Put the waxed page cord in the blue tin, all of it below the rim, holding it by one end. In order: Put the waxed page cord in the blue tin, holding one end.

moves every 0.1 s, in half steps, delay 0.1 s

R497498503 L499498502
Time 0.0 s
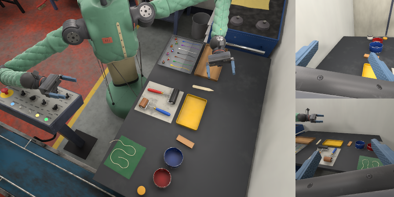C559 R392693381598507479481479404110e243744454 L582708402492507401406534510110e608696581

hold
L496498502
L491498498499502502500
L487498494497506503500
L484498488497508503500
L481498486497508503500
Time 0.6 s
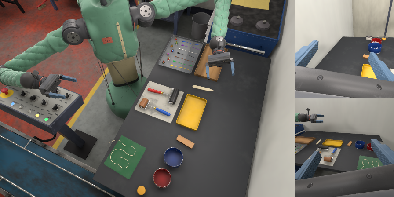C559 R392693381598507479481479404110e243744454 L580708401490506401406533512110e609698579

L475498483496510505500
L472498481496512505500
L467500477498514506500
L461502474498516506500
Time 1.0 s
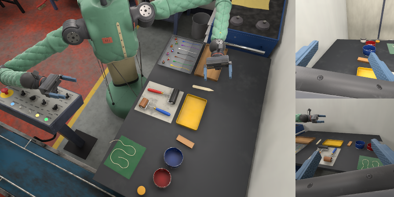C559 R392693381598507479481479404110e243744454 L575708397482504402406530518110e611702573

L456502472496518507500
L451502471496520507500
L447506470498522509500
L441506467499522507500
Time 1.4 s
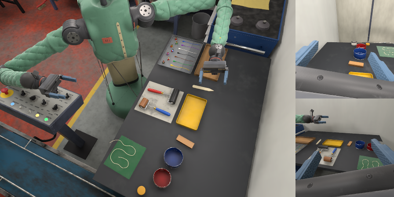C559 R392693381598507479481479404110e243744454 L566709390469501405408525530110e613708564

L438506467499524507500
L431508466502526507500e509540428
L428512467503526505500e507544422
L423516467505528507500e506542417
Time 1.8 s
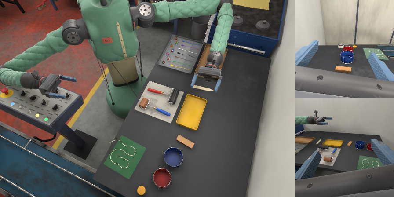C559 R392693381598507479481479404110e243744454 L553711383453499412414520546110e615716550

L420514467506530505500e504538416
L415516466507530504500e501542411
L414520468509530502500e496544407
L410522469511530499500e493540404
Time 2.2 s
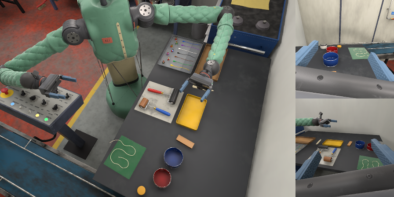C559 R392693381598507479481479404110e243744454 L536715375435501424425515564110e615724533

L409524471513528498500e489534400
L407526472514528496500e484532396
L405530473515528495500e480530392
L406532474516528490500e477528395
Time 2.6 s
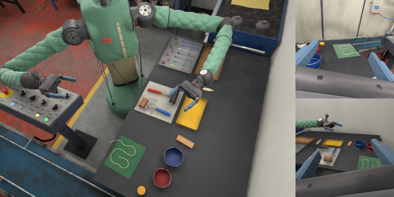C559 R392693381598507479481479404110e243744454 L519720370423508437438510578110e614728519

L408534475518526489500e473524394
L409534476519524487500e469518393
L409536476520522486500e464518395
L411534478520520483500e460518396
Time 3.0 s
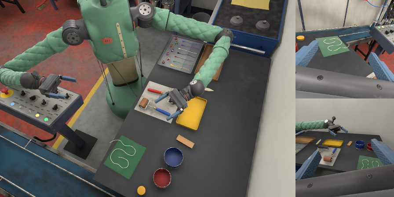C559 R392693381598507479481479404110e243744454 L497729363413523457456502590110e607734493

L414538480520518480500e456516398
L418538479520514477500e452508397
L421536479520512475500e449506400
L425534480520510475500e444506400
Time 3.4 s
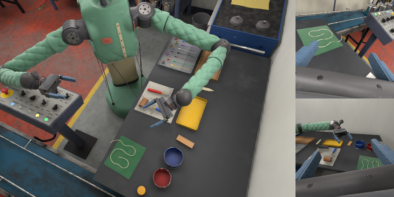C559 R392693381598507479481479404110e243744454 L479738358413541472467494594110e598735473

L426532481517508475500e443506408
L431532482515506473500e441502412
L434530482516504472500e437496411
L438526480515500471500e438494416
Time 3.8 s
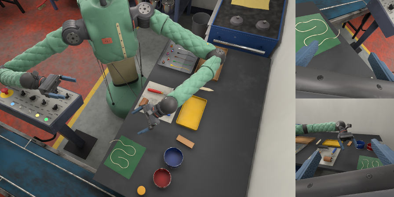C559 R392693381598507479481479404110e243744454 L464745353421559483471488595110e586735455

L441524480512498471500e435492419
L445520481511496472500e437496429
L449516482508496473500e436490431
L453516483507494474500e438492438
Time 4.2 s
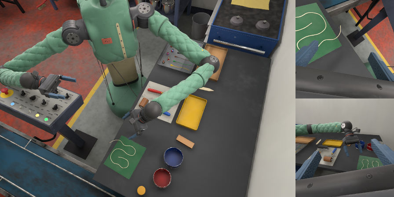C559 R392693381598507479481479404110e243744454 L453750349433573488468485593110e577734444

L453512483505494476500e436492439
L458508484504492477500e441490446
L462504486501492477500e441494452
L466502487501492477500e442494454
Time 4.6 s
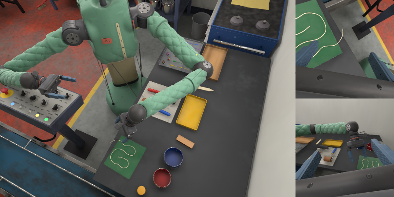C559 R392693381598507479481479404110e243743454 L442754345449585489460488591110e563731430

L469500489501492480500e448490460
L472502489500490482500e452490464
L475498492499492483500e454494468
L478498494499492486500e460494473
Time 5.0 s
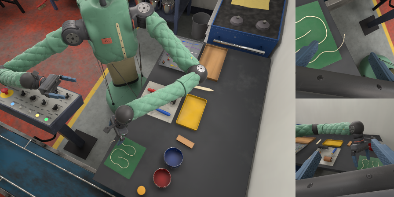C559 R392693381598507479481479404110e243743454 L435755342463592487453494588110e554728424

L481496494499494489500e463494476
L484496494498494490500e466494478
L486494495498496493500e470498482
L491496498498496493500e475502486
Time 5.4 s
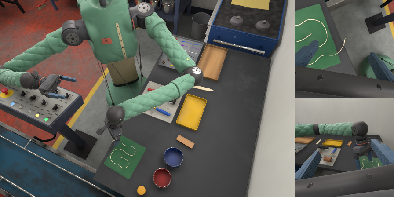C559 R392693381598507479481479404110e243743454 L431754340471594485449498586110e549726420

L494498500
L496496502500498497500
hold
hold
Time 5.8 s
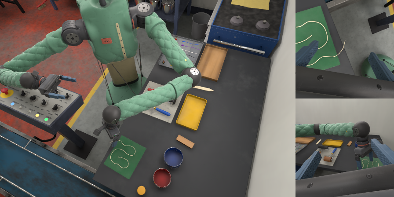C559 R392693381598507479481479404110e243743454 L430754340474595484447500585110e547726419

hold
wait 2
L503494505
hold
hold
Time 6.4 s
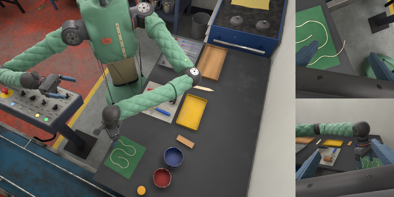C559 R392693381598507479481479404110e243743454 L430754340474595484447500585110e547726419

hold
L502532501499500502460
L503562500499500502460
L503574500500500500460
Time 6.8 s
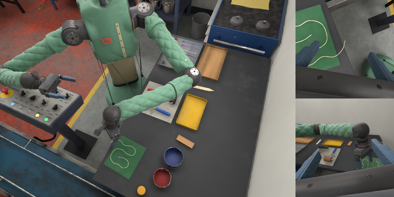C559 R392693381598507479481479404110e243743454 L430761340473595484447500585084e548730420

L501550498500500500460
L502530501500500500469
hold
hold
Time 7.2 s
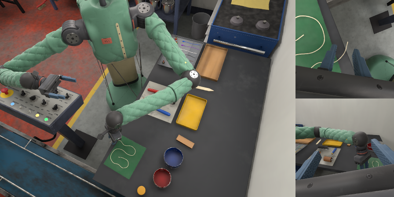C559 R392693381598507479481479404110e243743454 L431768339474595484448500585035e547733421

hold
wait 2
L499500502499500502493
L497502503499498502500
L495506503500496500500
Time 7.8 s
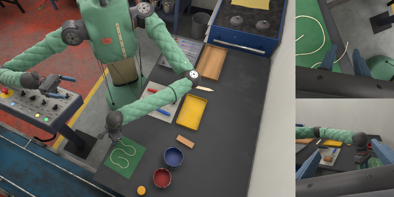C559 R392693381598507479481479404110e243743454 L430769339473595483447500585028e547733421

L495506503500496500494
L496508502500496500500
L499508502500496500500
L497508503
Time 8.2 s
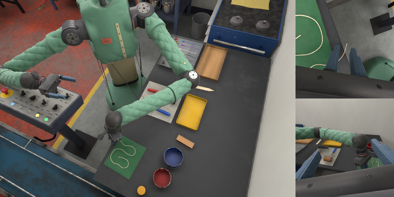C559 R392693381598507479481479404110e243743454 L429771339474595483445500583022e547734420

L500508503
L500508503
L502508501
L502508501
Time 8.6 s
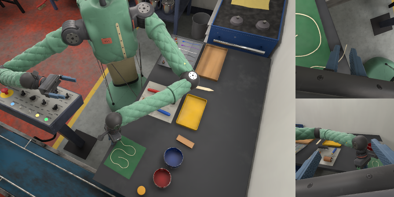C559 R392693381598507479481479404110e243743454 L429773339474595483444500583022e546736420

L502508501
L502510501
L502496501
hold
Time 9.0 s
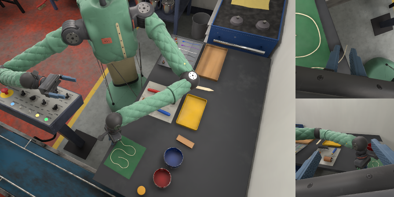C559 R392693382598507479481479404110e243743454 L429774339474595482444500583022e546736421

hold
L502498504
hold
hold
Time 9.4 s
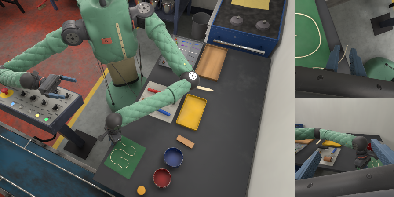C559 R392693381598507479481479404110e243743454 L429774339474595483444500583022e546736421

L500500503
L500502503500498500478
hold
hold
hold
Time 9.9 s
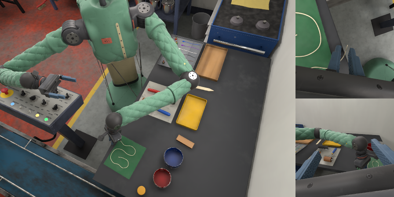C559 R392693381598507479481479404110e243743454 L429774339474595482444500583000e546736421

L500504503
hold
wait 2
L500480503
L500460503
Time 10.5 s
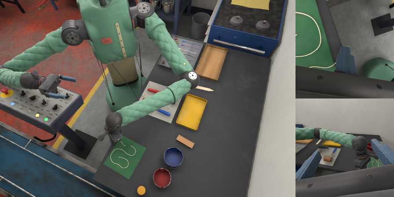C559 R392693381598507479481479404110e243743454 L429774339474595482444500583000e546736420

L500462503
hold
hold
hold
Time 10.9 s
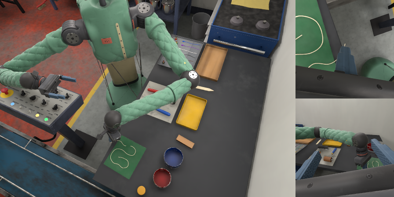C559 R392693381598507479481479404110e243743454 L429769339474595482444500583000e546734420

L502498501500500500526
hold
L500496503
L502496504
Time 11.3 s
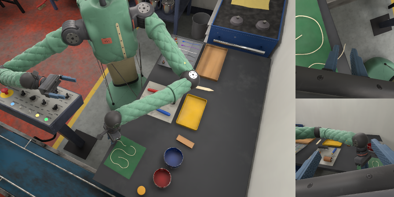C559 R392693381598507479481479404110e243743454 L429769339474595482444500583026e546734420

hold
hold
hold
L503502503503512497488
L506508502504524493500
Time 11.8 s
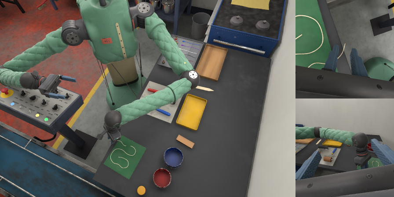C559 R392693381598507479481479404110e243743454 L429769339474595482444500583026e546734420

L509512502504528493500
L509514502504526493500
L506512502502516494500
L503510503
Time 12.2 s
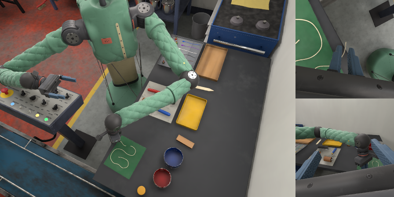C559 R392693381598507479481479404110e243743454 L430772339477597490459500591014e545733419

L502508501
L502506501
L500504503
L500502503
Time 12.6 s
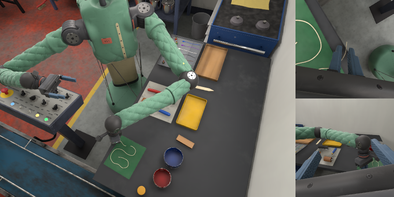C559 R392693381598507479481479404110e243743454 L431774339478597491462500592014e544733419

L500504503
L500504503500500500486
hold
hold
hold
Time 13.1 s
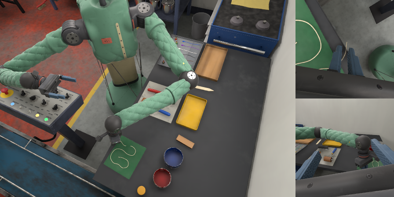C559 R392693381598507479481479404110e243743454 L430774340478597491462500592004e544734419

hold
hold
hold
L502484501499496502500
L502462501499492502500
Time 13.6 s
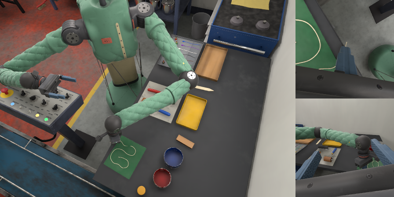C559 R392693381598507479481479404110e243743454 L430774340478597491461500592000e544733419

L503428503496488502500
L503402505496482502500
L506390505496478502500
L506388505497476503500
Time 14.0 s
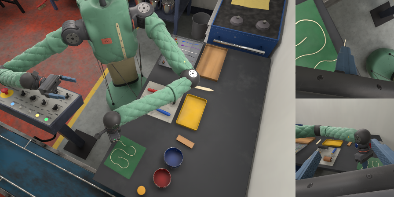C559 R392693381598507479481479404110e243743454 L431762339478597487454501589000e546728418

L507392501497476503500
L508390497497476503500
L508392494497476503500
L509390492496476502500
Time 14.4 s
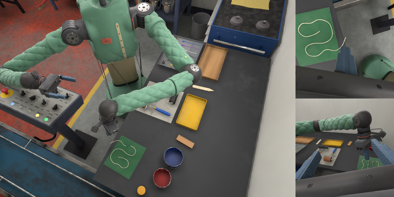C559 R392693381598507479481479404110e243743454 L432737339479596481437502578000e546713417

L511390488496476502500
L510390482496476502500
L511394475497476503500
L512392471496476505500
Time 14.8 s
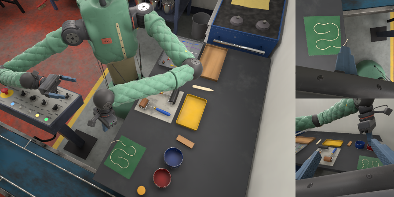C559 R392693381598507479481479404110e243743454 L434715335481595475425502566000e544700416

L515394465495476503500
L516390461496476502500
L517390456496476502500
L517390456496476502500
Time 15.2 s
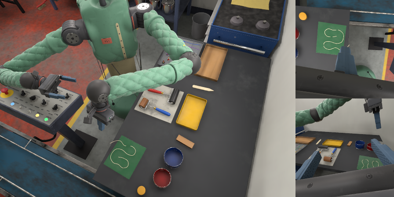C559 R392693381598507479481479404110e243743454 L437693327484594470415502552000e538687415

L522390456496474502500
L524392457495476503500
L529394461495476503500
L533390465496476502500
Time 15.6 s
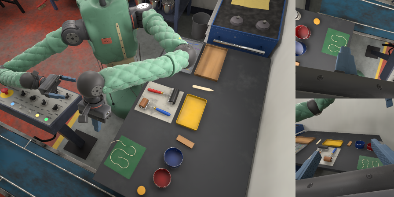C559 R392693381598507479481479404110e243743454 L441671317488593465407501536000e530673415

L535390472496476502500
L540392479495476503500
L544390486496478502500
L552392492496482502500
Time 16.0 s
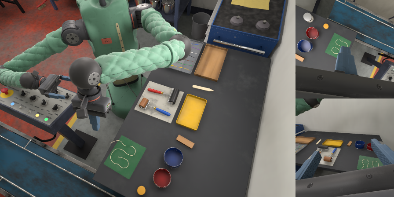C559 R392693381598507479481479404110e243743454 L448649311492592461402500520000e524659417

L556394496497488500500
L565402498497492500500
L571418501
L579436500
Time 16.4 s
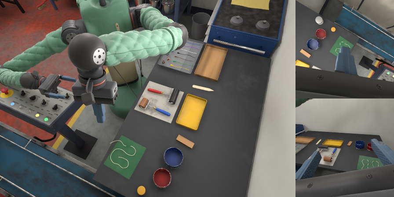C559 R392693381598507479481479404110e243743454 L460629310495591460401500512000e520647422

L592452495500498500500
L599470490
L606484488
L607494487
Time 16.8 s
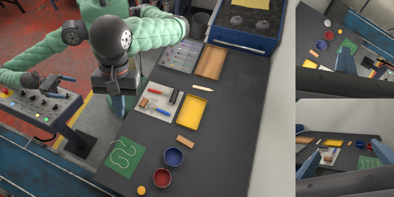C559 R392693381598507479481479404110e243743454 L479620308495591460401499511000e524643425

L606498488
L598498488
L586496490
L575496493
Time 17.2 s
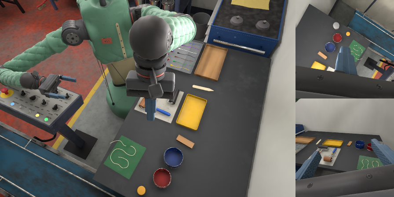C559 R392693381598507479481479404110e243743454 L497620304495591460401499511000e527643426

L564498497
L558498500
L550498501
L543498503
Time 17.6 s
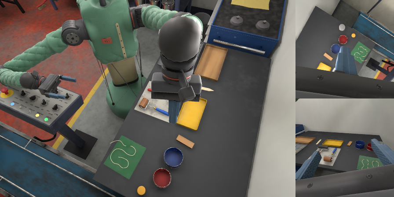C559 R392693381598507479481479404110e243743454 L512620302495591460401500511000e529643428

L524498505
hold
hold
hold
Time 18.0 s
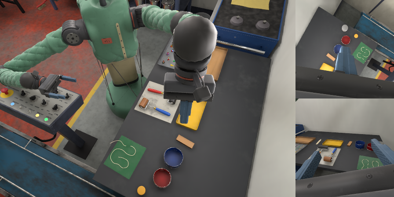C559 R392693381598507479481479404110e243743454 L517620302495591460401500511000e530642428

L502498504
hold
L496506507500502500500
L483522514501506498500
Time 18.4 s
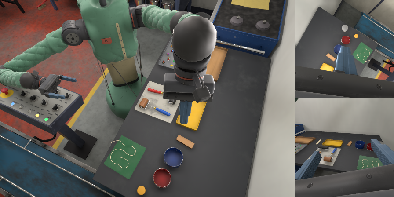C559 R392693381598507479481479404110e243743454 L517620302495591460401500511000e529642428

L466548521503512497510
L448572526505518497507e539566486
L437586530505522497508e537574479
L430594532507524495500
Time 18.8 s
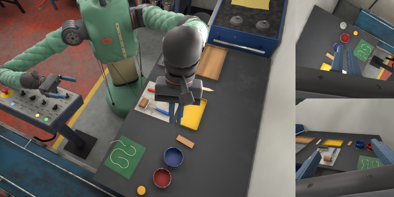C559 R392693381598507479481479404110e243743454 L510629305494592462402502518008e538650428

L429592533507524495504
L427592535507524495500
L431592533508522497503
L434594533508522497500
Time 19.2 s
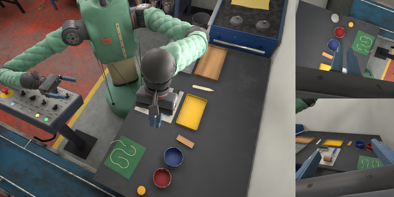C559 R392693381598507479481479404110e243744454 L493651312492594467407505536012e548667426

L433596532508524497503
L437594530505524497500
L436594531507522495503
L436594531507522495500
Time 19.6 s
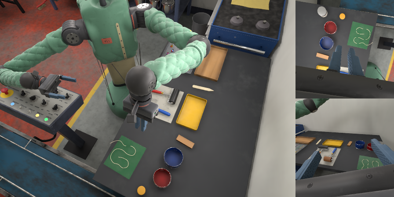C559 R392693381598507479481479404110e243743454 L480671318491596473414506551018e551678424

L436594531507522495500
L438594531507522495500
L440594530507524495505
L440594530507524495500
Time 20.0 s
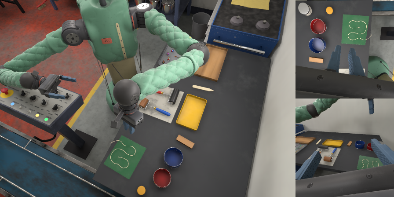C559 R392693381598507479481479404110e243743454 L466691324491597479424507564023e550688421

L441598528508522497503
L442596527507522495500
L444596528507522495503
L444596528507522495500
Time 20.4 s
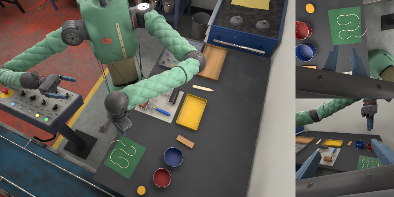C559 R392693381598507479481479404110e243743454 L453712329492599485436506577029e547698418

L447600528507522495500
L448602526505524497500
L452602525505524497500
L456604523507522495500
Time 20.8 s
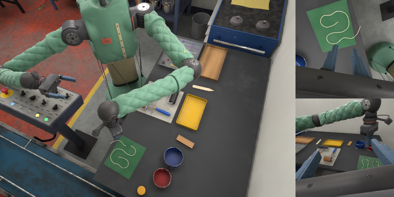C559 R392693381598507479481479404110e243743454 L442734334493599491450504586029e542709415

L459604523505522494500
L462606520505522494500
L470600516505520497500
L481590513505518497500
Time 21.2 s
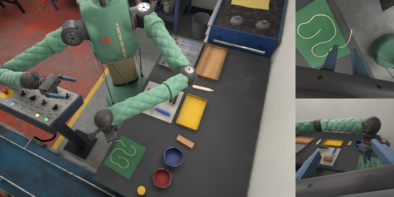C559 R392693381598507479481479404110e243743454 L433756338496600496464502593029e537719413

L489568509503514497500
L496544505501510498500e478536494
L500524503e483528496
L502508504500502500500e490512496
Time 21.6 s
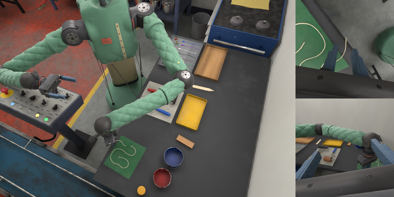C559 R392693381598507479481479404110e243743454 L431769339498600499472500596029e535724413

hold
hold
hold
hold
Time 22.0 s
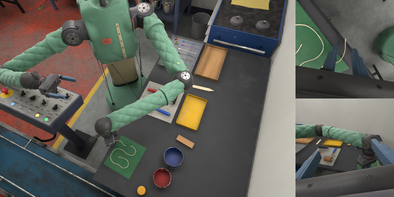C559 R392693381598507479481479404110e243743454 L431771339498600499473500596029e535725413

L502498501500498500486
L502502501500494500500
L500506503500488500500
L502508504500488500500
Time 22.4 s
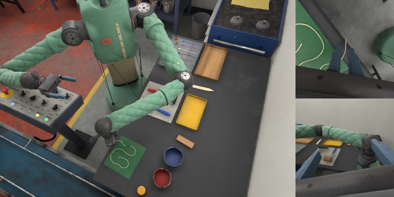C559 R392693381598507479481479404110e243743454 L431772339498600499469500595015e535726413

L502508504500490500500
L503510503
L500510503
L500510503
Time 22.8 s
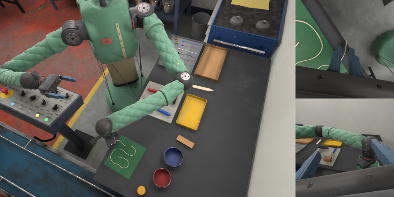C559 R392693381598507479481479404110e243743454 L431774339498600499465500594015e535727413

L500508503
L502508501
L502496501
hold
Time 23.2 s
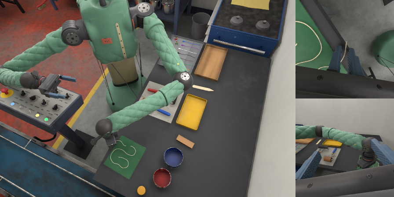C559 R392693382598507479481479404110e243743454 L431775339498600499465500594015e535728413

hold
L502498504
hold
hold
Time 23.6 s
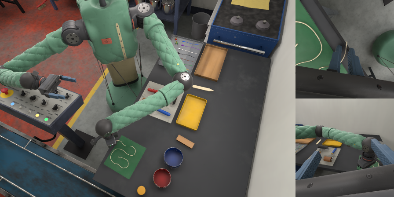C559 R392693381598507479481479404110e243743454 L431775339498600499465500594015e535728413

hold
L502498501500500500485
hold
hold
hold
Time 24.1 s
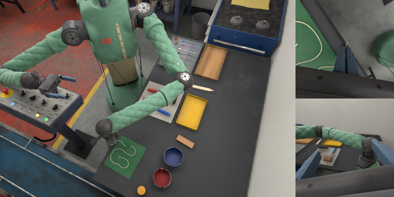C559 R392693381598507479481479404110e243743454 L431775339498600499465500594000e535728413

L502494504
L502474504
L502454501
L500460503
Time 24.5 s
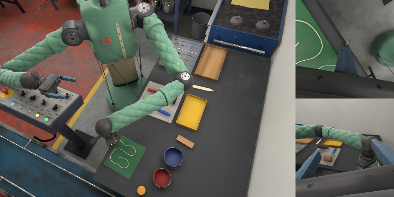C559 R392693381598507479481479404110e243743454 L431772339498600499465500594000e535727413

hold
hold
hold
L503480500500496500500
L505458497499492502500
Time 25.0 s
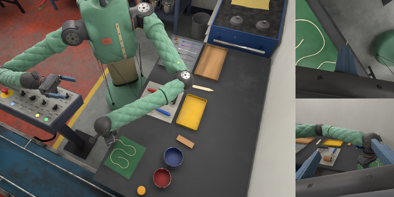C559 R392693381598507479481479404110e243743454 L431768339498600499465500594000e535724413

L508426494495486503500
L511408491493482505500
L513396485492478506500
L514396481492476506500
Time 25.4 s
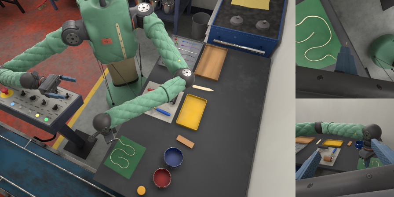C559 R392693381598507479481479404110e243743454 L433756337496600496456502590000e537718413

L515396476492476506500
L518394473493476505500
L518394470493476505500
L518392470492474506500
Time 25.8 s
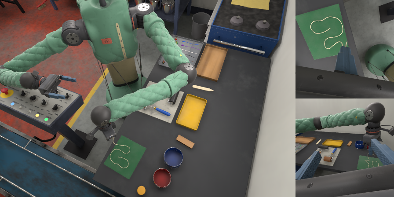C559 R392693381598507479481479404110e243743454 L436732331493599490440504580000e537705413

L518396468492474506500
L519396466492476506500
L517396465492476506500
L519394463492476506500
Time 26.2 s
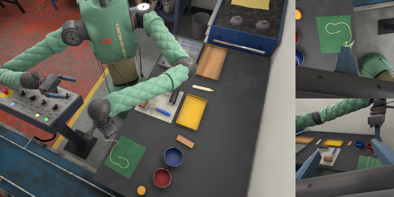C559 R392693381598507479481479404110e243743454 L440711324491598483426505567000e535694413

L517394462492476506500
L517394462490474505500
L516394463490474505500
L517394465490474505500
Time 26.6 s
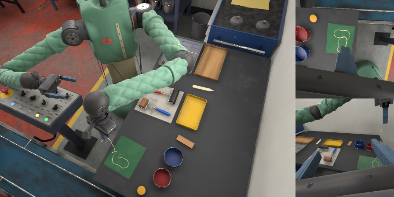C559 R392693381598507479481479404110e243743454 L443689315491597476415505552000e530681413

L520396467492476506500
L522394469491476508500
L525394471489476506500e454452497
L528394477490474505500
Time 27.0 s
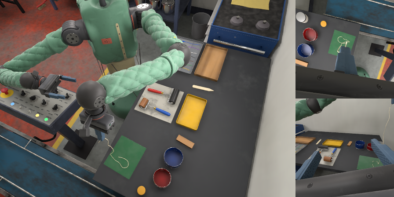C559 R392693381598507479481479404110e243743454 L447668308491595469407503536000e524669413

L533396481492474506500
L537394485492476506500
L543394490493480505500
L548398497493484502500
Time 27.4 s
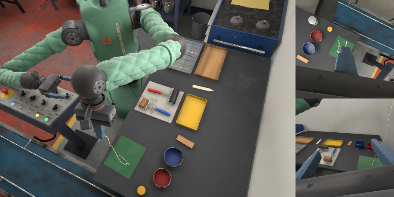C559 R392693381598507479481479404110e243743454 L453649303493593463402501521000e519660415

L557400499495486503500
L562408501496490502500
L570420502
L575436505
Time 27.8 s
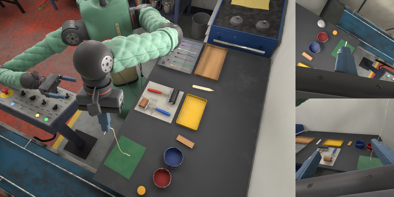C559 R392693381598507479481479404110e243743454 L465627302495591460401499511000e514646421

L585458505
L591474505
L598488503
L597496505
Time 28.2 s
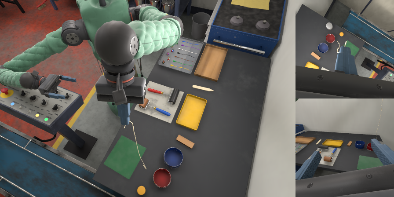C559 R392693381598507479481479404110e243743454 L482620302495591460401500511000e518642424

L595500506
L587502507
L576500508
L566500507
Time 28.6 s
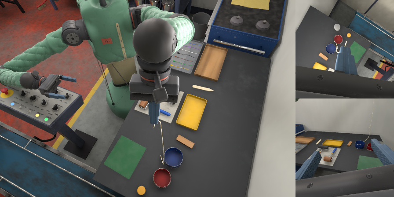C559 R392693381598507479481479404110e243743454 L501620302495591460401500511000e526643426

L553500509
L549502511
L542502510
L536502510
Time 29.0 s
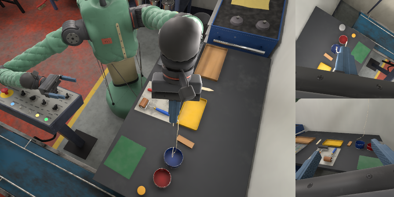C559 R392693381598507479481479404110e243743454 L512621303495591460401500511000e531644428

L522500508
hold
hold
hold
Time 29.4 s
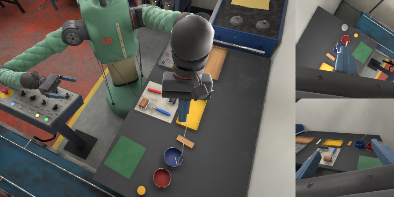C559 R392693381598507479481479404110e243744454 L516621304495591460401500511000e532644428

hold
hold
L503498505
hold
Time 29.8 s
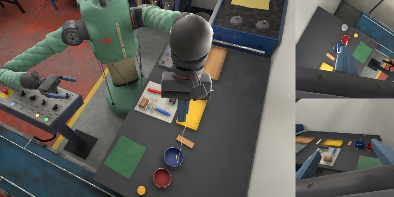C559 R392693381598507479481479404110e243743454 L516621304495591460401500511000e533644428

hold
hold
hold
hold
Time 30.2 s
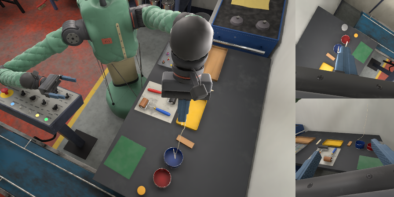C559 R392693381598507479481479404110e243743454 L516621304495591460401500511000e532644428

hold
hold
hold
hold
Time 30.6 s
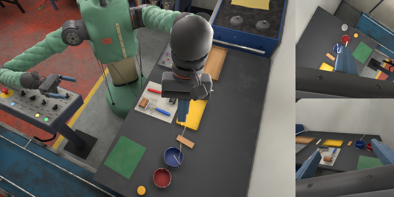C559 R392693381598507479481479404110e243743454 L516621304495591460401500511000e533644428

hold
hold
hold
hold
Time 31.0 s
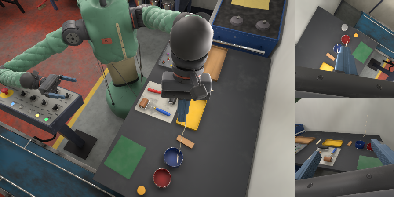C559 R392693381598507479481479404110e243743454 L516621304495591460401500511000e533644428

hold
hold
hold
hold
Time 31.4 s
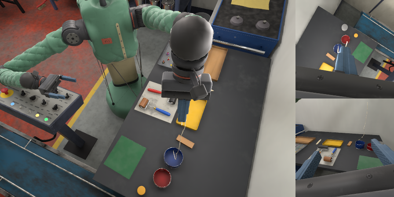C559 R392693381598507479481479404110e243743454 L516621304495591460401500511000e532644428

hold
hold
hold
hold
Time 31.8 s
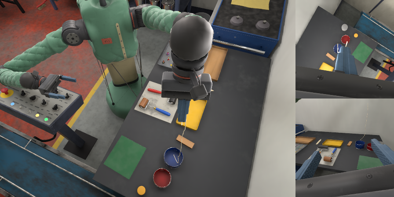C559 R392693381598507479481479404110e243743454 L516621304495591460401500511000e532644428

hold
hold
hold
hold
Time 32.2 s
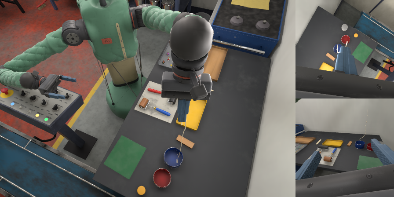C559 R392693381598507479481479404110e243743454 L516621304495591460401500511000e532644428

hold
hold
hold
hold
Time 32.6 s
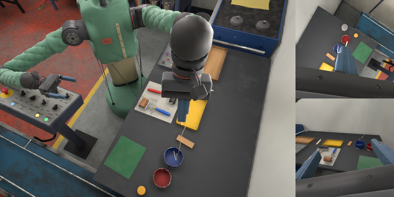C559 R392693381598507479481479404110e243743454 L516621304495591460401500511000e532644428

hold
hold
hold
hold
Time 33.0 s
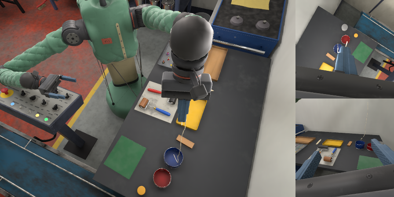C559 R392693381598507479481479404110e243743454 L516621304495591460401500511000e532644428

hold
hold
hold
hold
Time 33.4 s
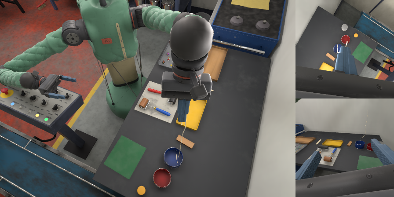C559 R392693381598507479481479404110e243743454 L516621304495591460401500511000e533644428

hold
hold
hold
hold
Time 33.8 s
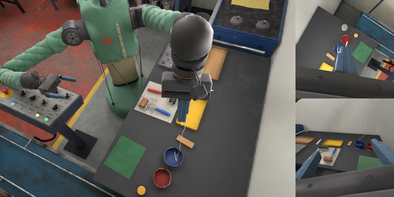C559 R392693381598507479481479404110e243743454 L516621304495591460401500511000e532644428

hold
hold
hold
hold
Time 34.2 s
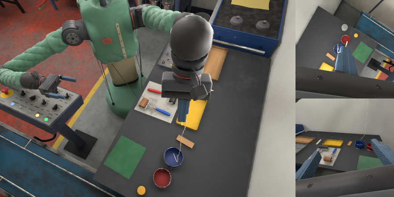C559 R392693381598507479481479404110e243743454 L516621304495591460401500511000e532644428

hold
hold
hold
hold
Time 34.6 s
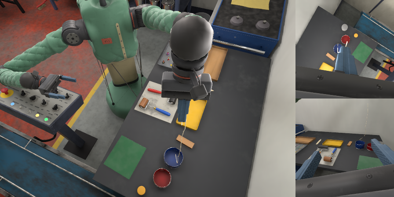C559 R392693381598507479481479404110e243743454 L516621304495591460401500511000e532644428

hold
hold
hold
hold
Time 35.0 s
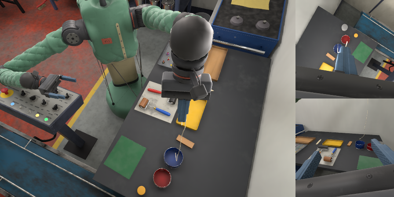C559 R392693381598507479481479404110e243743454 L516621304495591460401500511000e532644428

hold
hold
hold
hold
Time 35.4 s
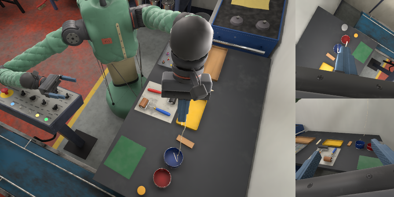C559 R392693381598507479481479404110e243743454 L516621304495591460401500511000e532644428

hold
hold
hold
hold
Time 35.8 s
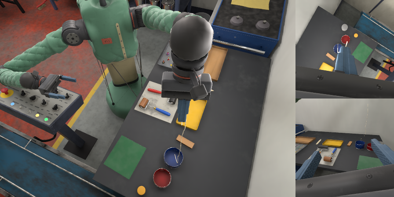C559 R392693381598507479481479404110e243743454 L516621304495591460401500511000e532644428

hold
hold
hold
hold
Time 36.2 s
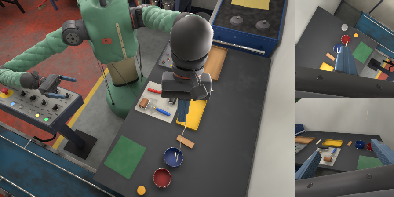C559 R392693381598507479481479404110e243743454 L516621304495591460401500511000e532644428

hold
hold
hold
hold
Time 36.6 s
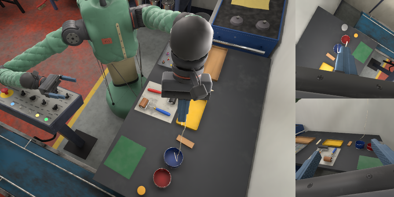C559 R392693381598507479481479404110e243743454 L516621304495591460401500511000e532644428

hold
hold
hold
hold
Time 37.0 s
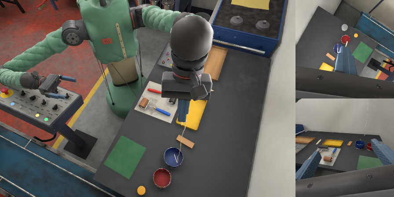C559 R392693381598507479481479404110e243743454 L516621304495591460401500511000e532644428

hold
hold
hold
hold
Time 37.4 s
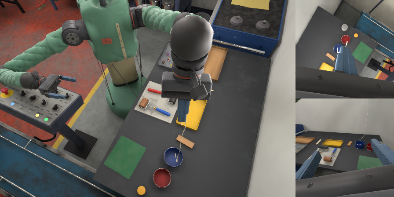C559 R392693381598507479481479404110e243743454 L516621304495591460401500511000e532644428

hold
hold
hold
hold
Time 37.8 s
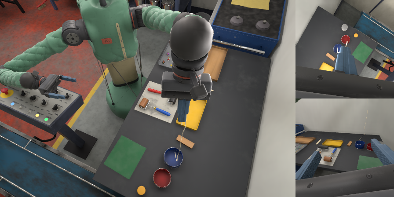C559 R392693381598507479481479404110e243743454 L516621304495591460401500511000e532644428

hold
hold
hold
hold
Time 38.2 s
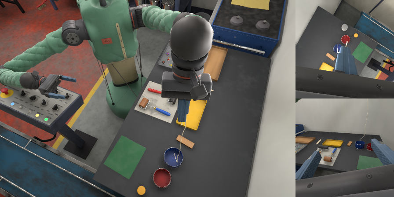C559 R392693381598507479481479404110e243743454 L516621304495591460401500511000e532644428

hold
L500500506
L494512510
L487528518
L482544521499500502500
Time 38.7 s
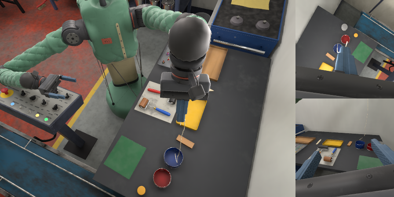C559 R392693381598507479481479404110e243743454 L514624305496591459401500511000e537647429

L479552521e536554492
L479558518e530556489
L478556513
L485556508
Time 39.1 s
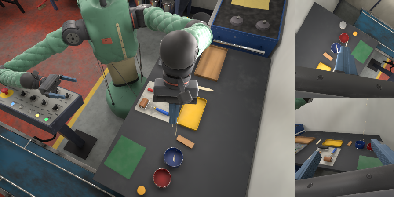C559 R392693381598507479481479404110e243744454 L509636308495591459401500511000e547657429

L489558504
L496558499499500502500
L500560497
L503556497
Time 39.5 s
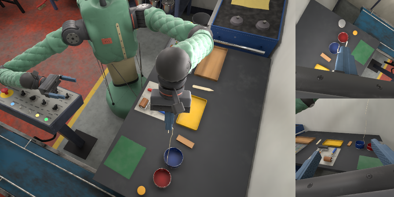C559 R392693381598507479481479404110e243744454 L508648307495591458401499511000e552666429

L505556497
L504556498
L503558500
L499556502497502500500
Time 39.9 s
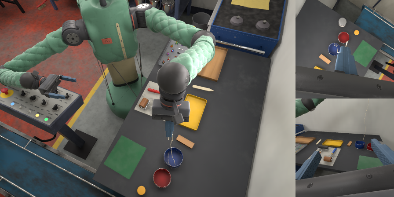C559 R392693381598507479481479404110e243744454 L508661306495591458401499511000e557673429

L496558502
L493558499
L491558498
L490558499
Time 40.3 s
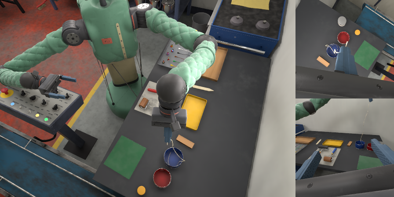C559 R392693381598507479481479404110e243744454 L506674305495590457401500511000e560681430

L493556499
L496558502
L502556504499500502500
L508556507
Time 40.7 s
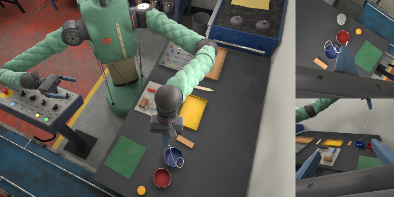C559 R392693381598507479481479404110e243744454 L505685305495590457401500511000e562686430

L515556510
L519558511498500499500
L522558514
L524556515
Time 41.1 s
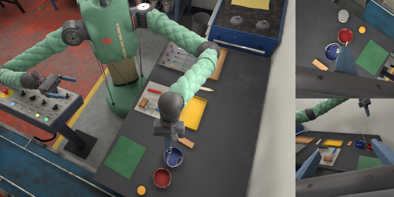C559 R392693381598507479481479404110e243744454 L508699306495590456401500511000e569695434

L525556517499500502500
L527558518
L528556519
L531558522
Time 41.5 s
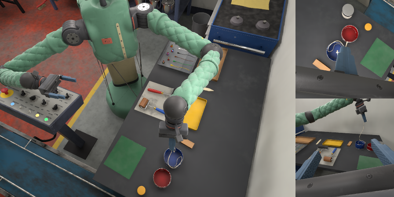C559 R392693381598507479481479404110e243744454 L514711309495590456401500511000e575703439

L534560522
L531558519
L528558516
L519556514
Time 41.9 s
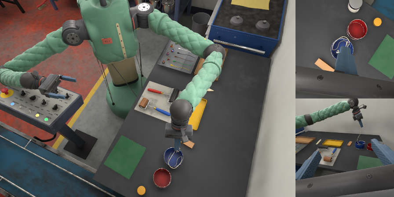C559 R392693381598507479481479404110e243744454 L520724313495590456401500511000e581710444

L512558513
L505556510497500500500
L501556508
L498558509
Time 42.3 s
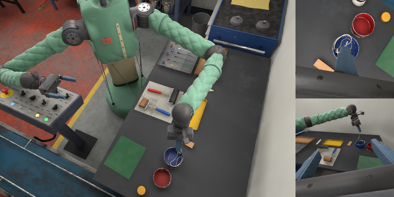C559 R392693381598507479481479404110e243744454 L521736315495589455401500511000e583716448

L496558507
L493558505
L492558503
L487556499
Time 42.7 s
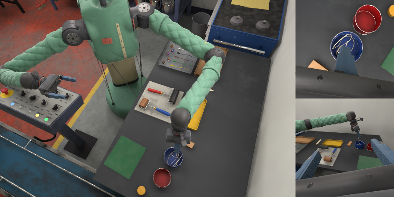C559 R392693381598507479481479404110e243744454 L520748315495589455401500511000e584721449

L486556495499500502500
L482558490
L482556490
L482554490498500499500
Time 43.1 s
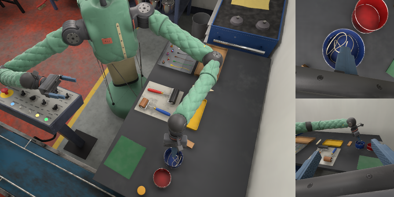C559 R392693381598507479481479404110e243744454 L517760313494589455401499511000e582727448

L485548493
L490536496
L496526499499500502500
L500512500
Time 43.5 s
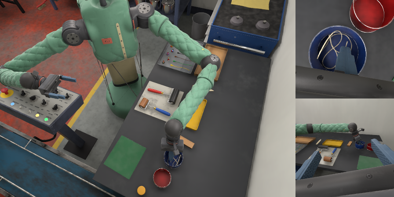C559 R392693381598507479481479404110e243744454 L514770312495589454401500511000e580733446

hold
L502498501
hold
hold
hold
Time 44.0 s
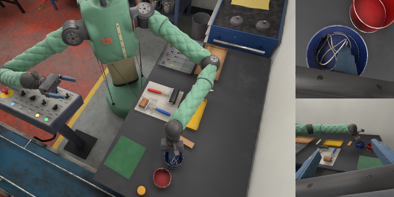C559 R392693381598507479481479404110e243744454 L514771311494589454401499511000e580733446

L500496503498500499514
hold
hold
hold
hold
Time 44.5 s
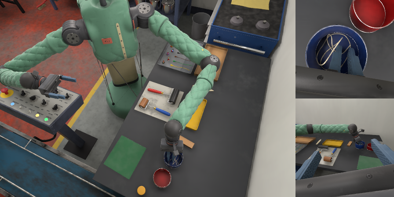C559 R392693381598507479481479404110e243744454 L513771311495588453401500511014e580733446

hold
hold
L503484508
L502468515
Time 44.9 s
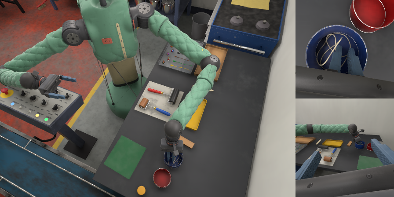C559 R392693381598507479481479404110e243744454 L513771311495588453401500511014e580733446

L504444522
L502428528
L503412530
L503408527502500501538
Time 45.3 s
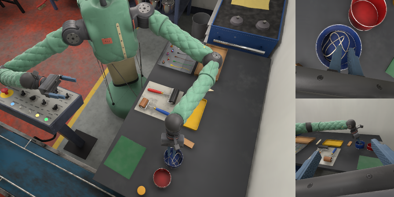C559 R392693381598507479481479404110e243744454 L514757317495588453401500511014e583727449

L506402521
L503404518500500500540e499454492
L502424513500500500529
L502448507
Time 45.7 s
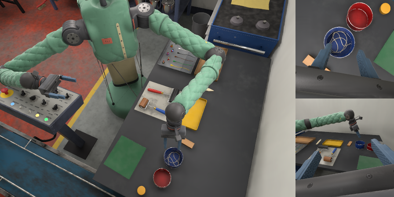C559 R392693381598507479481479404110e243744454 L515738320495588453401500511066e585718449

L502476504
hold
hold
hold
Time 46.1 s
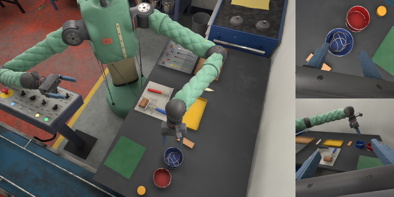C559 R392693381598507479481479404110e243744454 L515736320495588454401500511066e584717449

hold
hold
hold
hold
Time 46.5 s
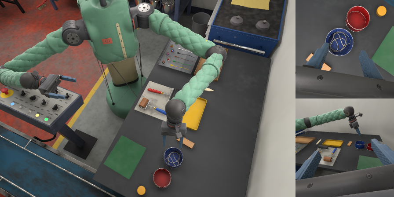C559 R392693381598507479481479404110e243744454 L515736320495588454401500511066e584717449

hold
hold
hold
hold
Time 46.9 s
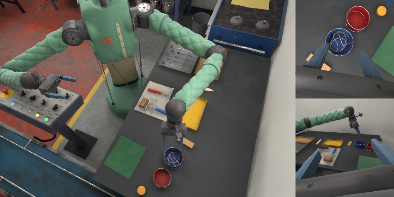C559 R392693381598507479481479404110e243744454 L515736320495588454401500511066e584717449

done
